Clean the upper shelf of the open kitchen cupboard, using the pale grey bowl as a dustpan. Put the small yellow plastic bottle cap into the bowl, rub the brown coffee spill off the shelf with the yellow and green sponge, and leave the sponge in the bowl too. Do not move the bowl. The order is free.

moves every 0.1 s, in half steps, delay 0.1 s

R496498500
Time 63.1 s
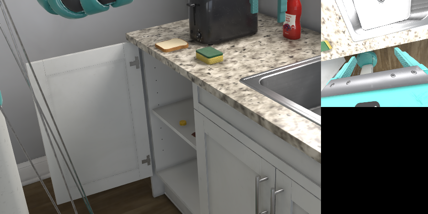C526 R567595585500600500545500411110e519537558

R499506514504500500500
R507520533510500499500
R514536557516502498500
R517550575522504498500
R519558589528504495500
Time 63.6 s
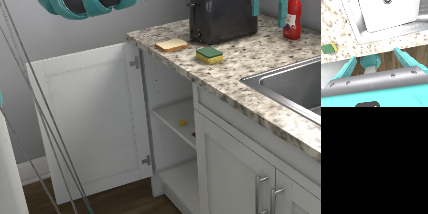C526 R570603595500599511544510411110e522543561

R515558595527504493500
R508544582523504494500
R499526554516502494500
R495514533512502495500
R497510526510504497500
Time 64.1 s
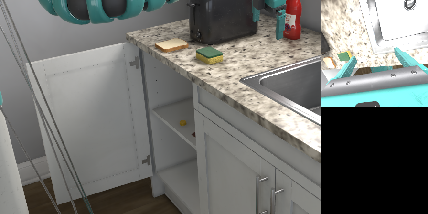C526 R572613613504596528542524413110e522554565

R497510530508502497500
R495512531508500495500
R495512529508502495500e487570529
R495510527508504497500e486578540
R495508531510504495500e481578554
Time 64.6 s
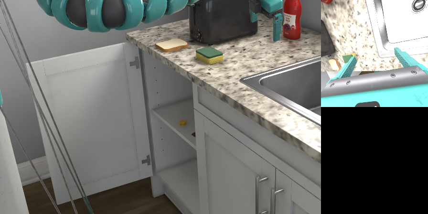C526 R571616620507593535541529414110e519565571

R491510527508502495500e476568561
R486508525506504497500e475552557
R486510523506504497500e477540549
R486508525506502495500e476530543
R486508525506504495500e476526541
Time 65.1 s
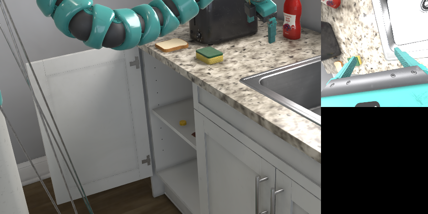C526 R569619627512590542539535415110e512578585

R486506525506504495500e478524538
R487504527506502495500e476524541
R477506534507502491500e460528560
R464506542509506489500e438532580
R454510545511506487500e426530582
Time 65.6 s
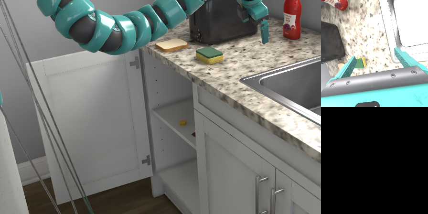C526 R564621635518586548539538416110e501585600

R448514545509504485500e419526578
R442518542504504482500e407526579
R436524542500502480500e399528580
R432528547494502477500
R433534553488502475500
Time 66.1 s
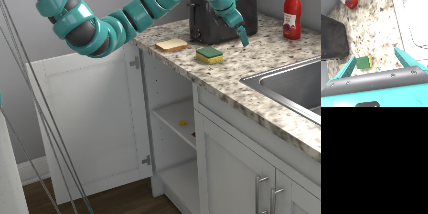C526 R547628647536579549543533416110e475592620

R435534555483502473500
R439536556483504473500
R440534560483504472500e393562535
R440530564483506472500e400578522
R444526562483506472500e409568515
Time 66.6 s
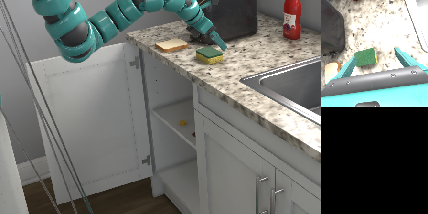C526 R531637662556575536545509411110e446606631

R457518550488506477500
R469510535492504485500
R484504518
hold
R498498500500500498500
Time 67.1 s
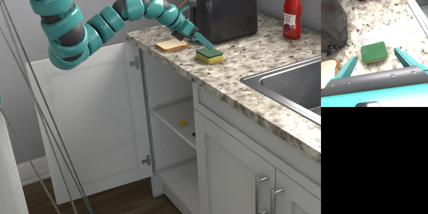C526 R526639668564571530543500410110e435612632

hold
hold
hold
hold
hold
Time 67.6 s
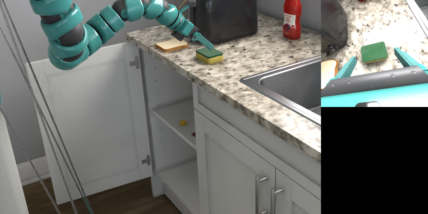C526 R526639668564571530543500410110e434612632

hold
R509514509500498500500
R520530520500496500500
R524542520500496500500
R520548516
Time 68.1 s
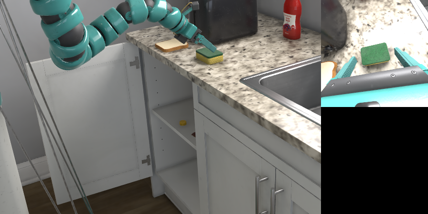C526 R530645671564571531545499411110e438615632

R515546511
R511538507
R504524504
hold
hold
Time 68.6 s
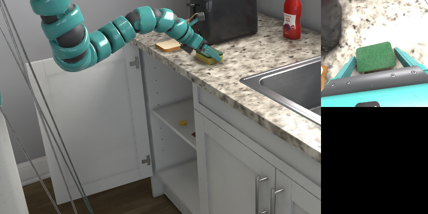C526 R533653673563571532545500411110e442619630

R496498500500498500460
R498498500500500500460
R498498500500500500460
hold
R498498500500500500473
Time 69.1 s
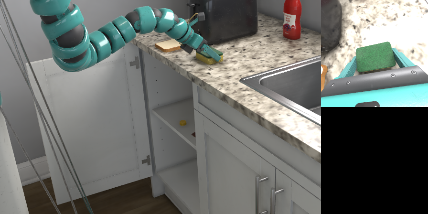C526 R533653673563571532546500411076e442619630

R498500500
hold
hold
hold
hold
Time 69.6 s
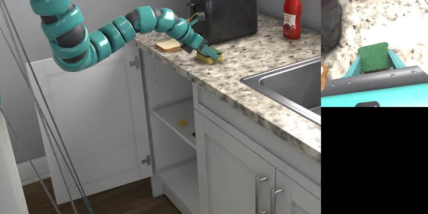C526 R533653673563571532545500411071e442619630

hold
R486478503
R472456505
R443452512498500504500
R414462520497500506500
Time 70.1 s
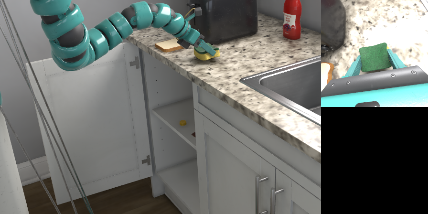C526 R524645674562572532546500411070e437615632

R396478524495500507500
R388494525495500507500e414482508
R386502525495502509500e414482504
R386504523495502509500
R388504523495500509500
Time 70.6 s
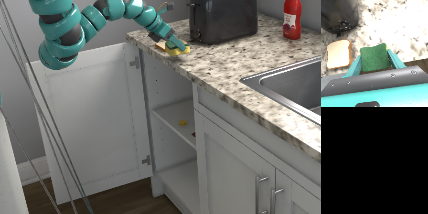C526 R495645680556578528545500411070e415611634

R394504522495500509500
R413502518497500506500e457510496
R439500514498500504500e474512497
R469500507
R488498503
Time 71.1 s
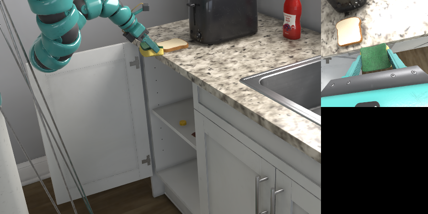C526 R479645683553581527545500411070e404611632

hold
hold
hold
R498502500
R498508500e502510502
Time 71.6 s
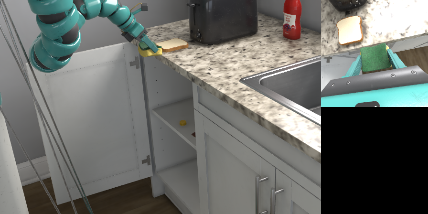C526 R478646683553581527545500411070e404611632

R498516500e502518504
R500522500e502524504
R500528500e502530502
R498534500e502536502
R498542500e500540500
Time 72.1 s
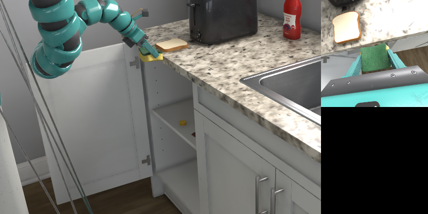C526 R478653683553581527545500411070e404618633

R498546500e500544500
R498548500e502546500
R498546500e502544500
R498540498e502540500
R498534498e502536502
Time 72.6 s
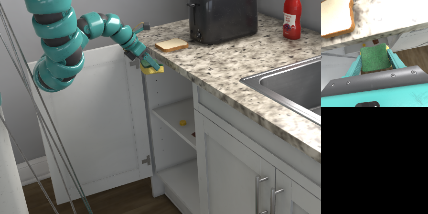C526 R478666683553581526545500411070e404630632

R498532500e502534502
R498534500e502534502
R500532500e500532502
R500534500e500536502
R498536500e502540502
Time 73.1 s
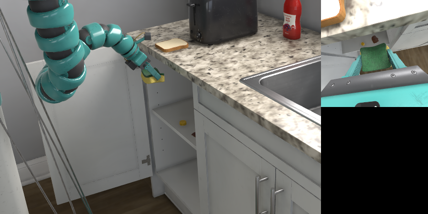C526 R478675683553581527545500411070e404639632

R498538498e502538502
R498536500e500536502
R498538500e502538502
R500534500e502536502
R500534498e502536502
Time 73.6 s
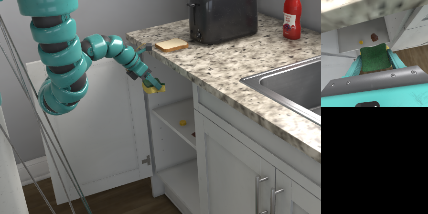C526 R479685683553581527545500411070e404650632

R498536498e500538502
R498538500e500540502
R498540500e502540502
R498536500e502538502
R498536500e502536502
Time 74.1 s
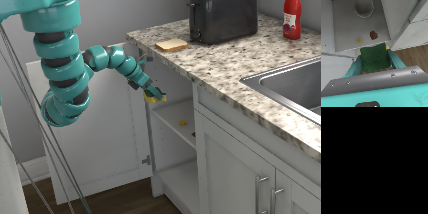C526 R478696683553581527545500411070e404660632

R498534500e500534502
R500534500e502536502
R500532500e502536502
R498534500e500536502
R498538500e500538502
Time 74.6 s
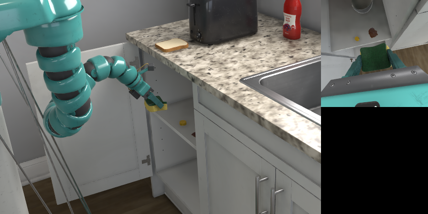C526 R478704683553581527545500411070e404670632

R498542498e502542500
R500536498e502538502
R498536500e500538502
R498538500e500538502
R498540500e502540502
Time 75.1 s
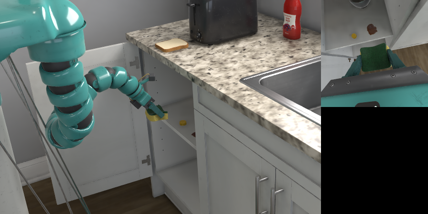C526 R478715683553581527545500411070e404680632

R500536500e502538502
R500536500e502538502
R498536500e500538502
R498540500e500540502
R500540500e502542502
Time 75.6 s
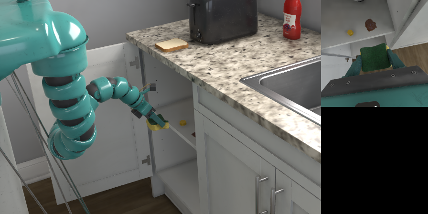C526 R478725683553581527545500411070e404691632

R500540498e502542502
R498540498e500542500
R498540500e500540502
R498538500e502540502
R500534500e502536502
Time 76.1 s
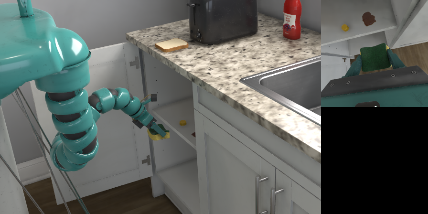C526 R478736683553581527545500411070e404702632

R500528500e500532504
R498522500e501528506
R498514500e500520504
R498508500
hold
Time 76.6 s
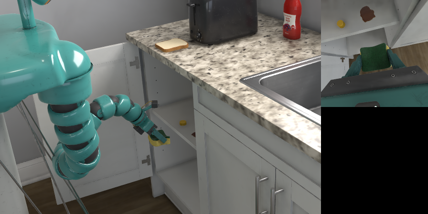C526 R478742683553581527545500411070e404708633

hold
hold
R519498510502500498500
R542494522503500494500
R565492532505500489500
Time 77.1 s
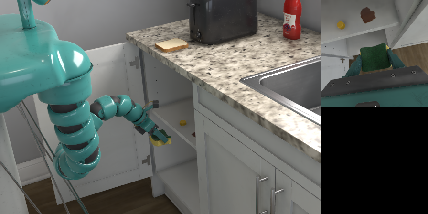C526 R484741686555579528545500411070e407708634

R580492538507500485500
R589496544507500487500
R591498545507500489500
R591502547505500491500
R591506547
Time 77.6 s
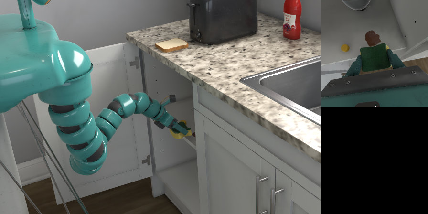C526 R506740698563572530544499410070e427711641

R589510546
R587514544502498500500
R578522537
R559534528
R538536518
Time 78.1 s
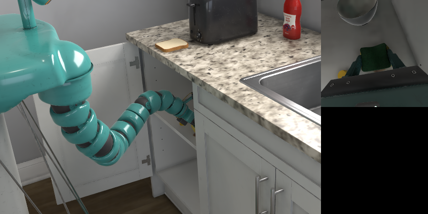C526 R528747709563571531544499410070e452709646

R519536510
R508522503
hold
hold
hold
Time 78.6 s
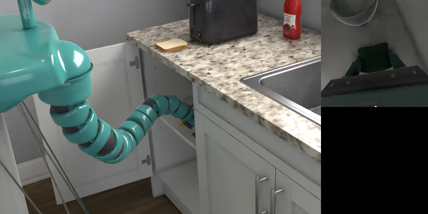C526 R529750710563571532545500411071e456711646

R487506493
R470504485
R450504477
R437504472
R441506474
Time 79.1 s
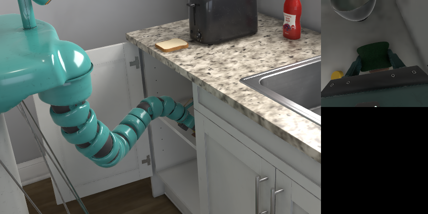C526 R521750706563571532545500411071e445714643

R460504480
R489506493
R519504508
R544502522
R557502529
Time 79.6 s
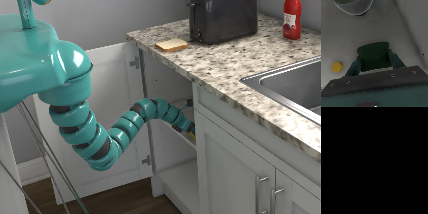C526 R521750706563571532545500411071e446714643

R552504523
R536504517
R506504501
R479504488
R453504476
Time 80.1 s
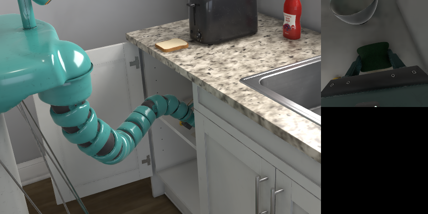C526 R527750709563571532545500411071e452712645

R439504470
R443504473e434512486
R458500480e451502491
R479484490
R498460500
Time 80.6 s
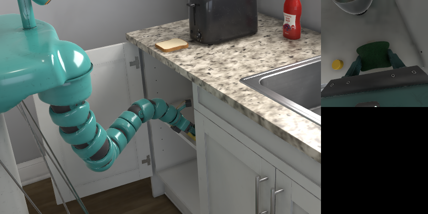C526 R516749703563571532545500411070e439714642

R511436505
R515424507
R511434505
R507452505
R502474504
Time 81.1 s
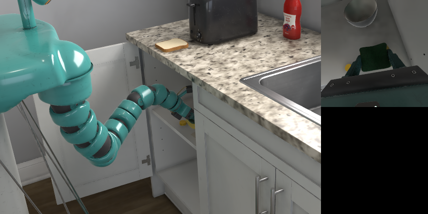C526 R519733705563571532545500411070e442705646

hold
hold
hold
R500498498e498500502
R500496498e498504504
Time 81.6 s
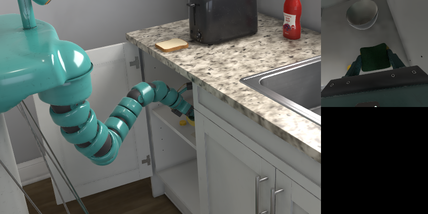C526 R519732705563571531545500411070e442704647

Re501506506
hold
Re501510506
Re503518508
R498500500e503522510
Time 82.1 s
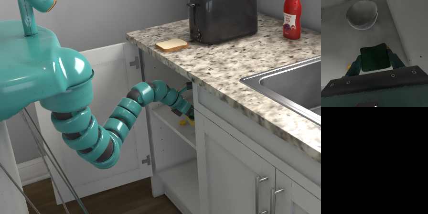C526 R519732705563571532545500411070e442707648

Re503516510
R498498500
R500498500e504510504
hold
hold
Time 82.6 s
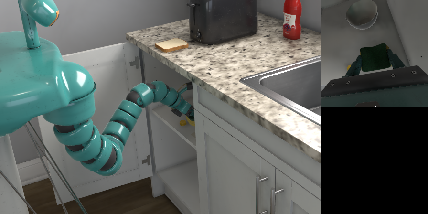C526 R519733705563571531545500411070e442710650

hold
hold
hold
R515496513503498494500
R537490527507496489500
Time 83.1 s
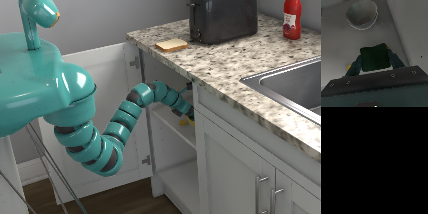C526 R521732707564569533546500411070e443710650

R556486541509494485500
R572482553510492481500
R580482559510492481500
R582484558510492481500
R582486558509494485500
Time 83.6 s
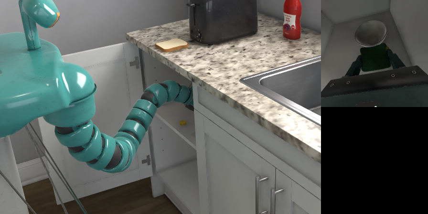C526 R539728720572556541550500413070e461710652

R584490556507494489500
R579492551505496491500
R573496543504496496500
R558496535504496498500
R545498524
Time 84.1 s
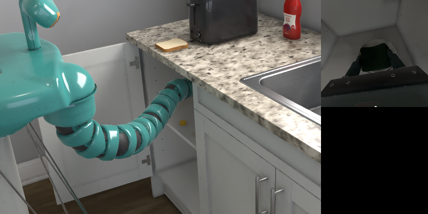C526 R559726733574550545552499415070e483697656

R523500514
hold
hold
R498498500500500500500
hold
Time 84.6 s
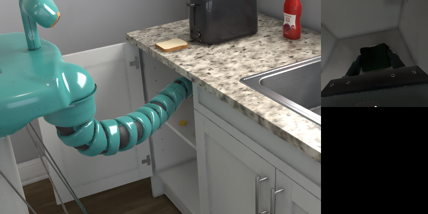C526 R562726735574550546553500415070e486693658

hold
hold
Re506490499
Re508484497
Re510478497
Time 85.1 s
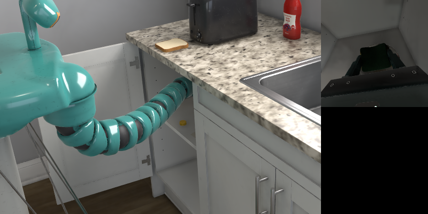C526 R563726735574550545552500415070e486691658

R502512502
R510530503
R512544503
R506542499e496492522
R498524500500498498500e495484515
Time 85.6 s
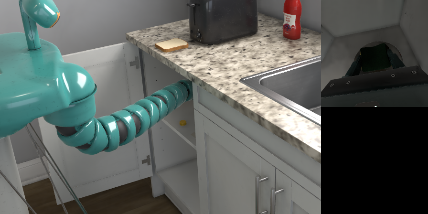C526 R565734736574550545552500415070e487689661

R496510498e501488506
R498502496500500500500
hold
hold
R496498498
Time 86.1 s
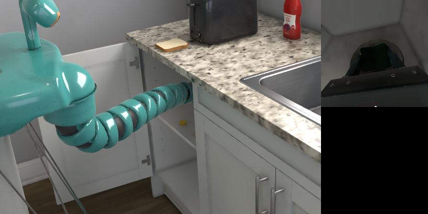C526 R565736736574549546553500415070e487687662

hold
R498498498500500500529
hold
hold
hold
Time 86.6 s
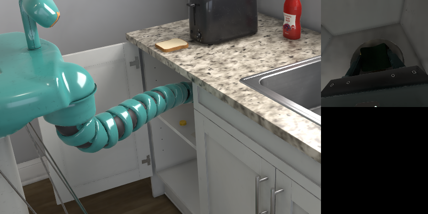C526 R565736736574549546553500415085e487687662

hold
hold
R496496498
R490482497500502502500
R479466490e511436489
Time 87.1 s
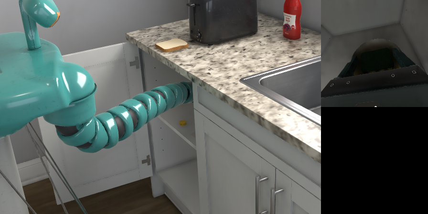C526 R564735736574550546553500415099e487686662

R464464477498500504500
R451472467497500506500
R446484463495502507497
R441494468495502509500
R437500470495502511500
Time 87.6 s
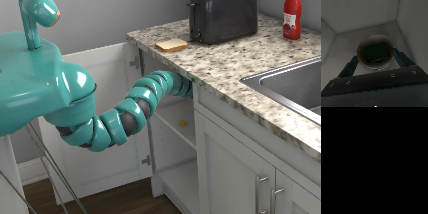C526 R551730729572554544552500415099e483667657

R431504475493504511500e457474488
R416510484493506513492e460504482
R399520496492504517483e459510488
R394522508490504517500e456506504
R395524514490504517490e461514514
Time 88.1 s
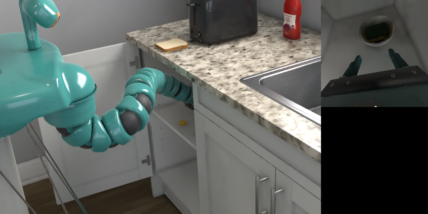C526 R526734725565567536548500413070e471665654

R397524516492504517500e460510518
R401524512492504517491e460506518
R403520513491504515500
R415518512493504513496
R436516508495502511500e481524512
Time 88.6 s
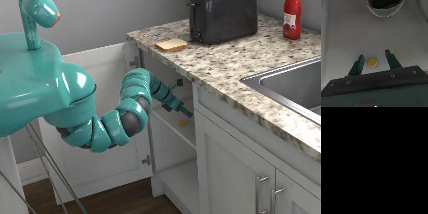C526 R502740728557577529545500411056e461668658

R460508506497502506500e492526501
R484502502
hold
R500496500
hold
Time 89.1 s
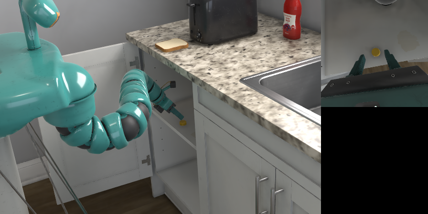C526 R498741729555579527545500411056e459672659

hold
hold
R500498500
hold
R500498500
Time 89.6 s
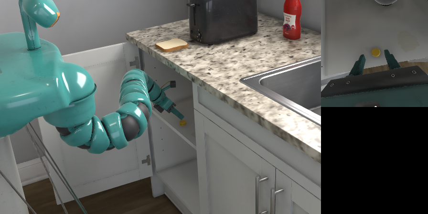C526 R498741729555579528545500410056e459672659

hold
hold
R513518505
R525538508
R525546510
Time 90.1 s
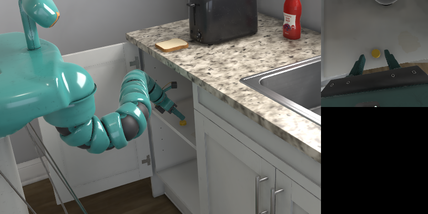C526 R501745730555579528545500410056e461674661

R519542506
R508528503
hold
hold
R500496500500498500472
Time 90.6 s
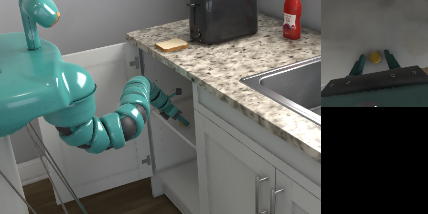C526 R504751731555579527545500411056e462677663

R500498500
hold
hold
hold
hold
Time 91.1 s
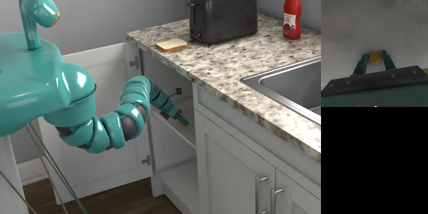C526 R504751731555579528545500411031e462677663

hold
hold
R506478497
R518456498502502498500
R544442498505504489500
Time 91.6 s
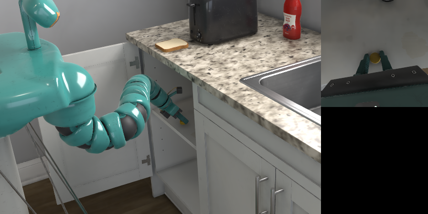C526 R507745731557578528544500410031e463674662

R566442498508504481500e523500484
R582448496511506473500e523514484
R590458495513508469500
R594464495513506467500
R596468495513506469500
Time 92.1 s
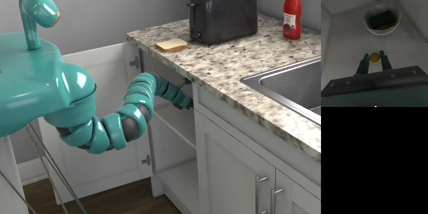C526 R527734730574560532540499408031e468675659

R594472495512506475500
R590476493508504483500
R574482495505502489500
R554488497
R526494499
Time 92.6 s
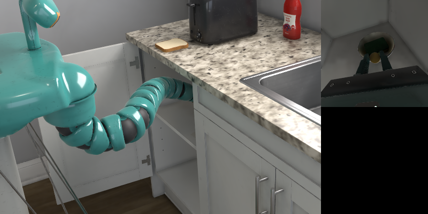C526 R549729730582547532537500407031e477680659

hold
hold
R498500498
hold
R504504502
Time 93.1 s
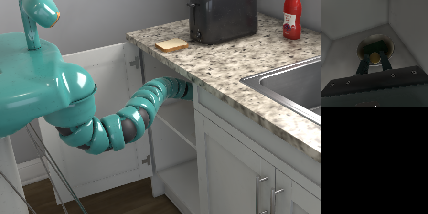C526 R550729729582547533537500407031e478680659

R515514505
R519524506
R516526502
R508518503
hold
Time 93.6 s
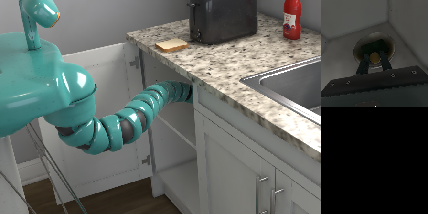C526 R554735731582547532537500407031e479686661

hold
R498498500
hold
hold
hold
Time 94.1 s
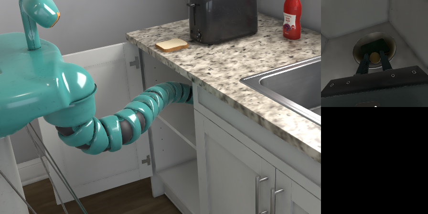C526 R554735731582547532537500407031e479687661

R496498500
hold
hold
hold
R498498498500500500509
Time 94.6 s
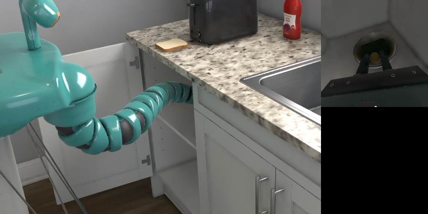C526 R553735731582547532537500407031e479687662

hold
R500498500
R500498500e498496502
Re500498502
hold
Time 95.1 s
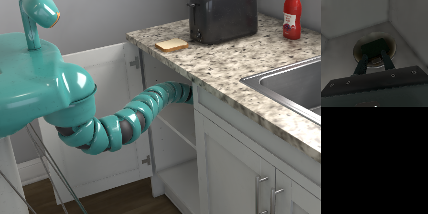C526 R553735731582547532537500407040e479686662

R492484499
R482464496
R459456494500504500520e483452494
R427466495500508502500e458456502
R401482500498512504540e439482510
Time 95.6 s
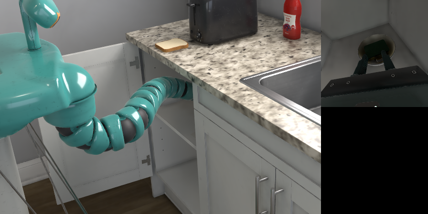C526 R544728730582548531535500406040e474678660

R392490503499514506540
R388500503497516506540
R390500503496516504536
R404500503498514504527
R428504499498512504500
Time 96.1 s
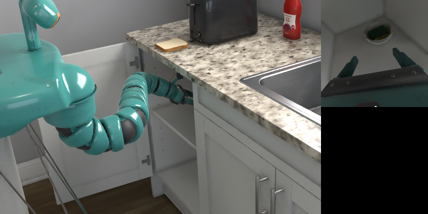C526 R517727731583552520523501403110e456680664

R454502498
R478498498
hold
hold
hold
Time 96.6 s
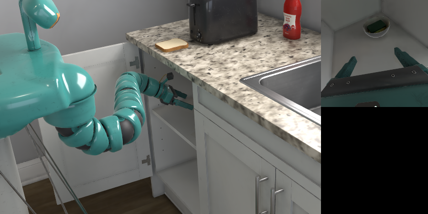C526 R511727731583553518521500402110e452681665

hold
hold
hold
hold
R500498500
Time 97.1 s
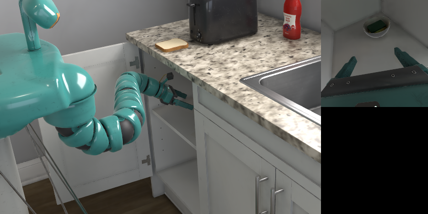C526 R511727731583553518521500402110e452681665

hold
hold
hold
hold
hold
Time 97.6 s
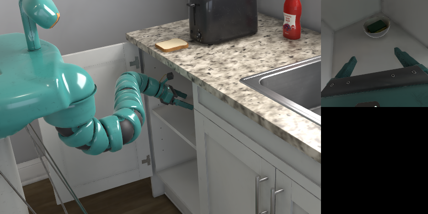C526 R511727731583553518521500402110e452681665

hold
hold
hold
hold
hold
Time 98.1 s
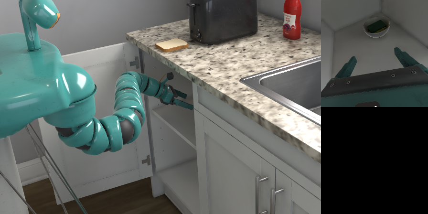C526 R511727731583553518521500402110e452681665

done
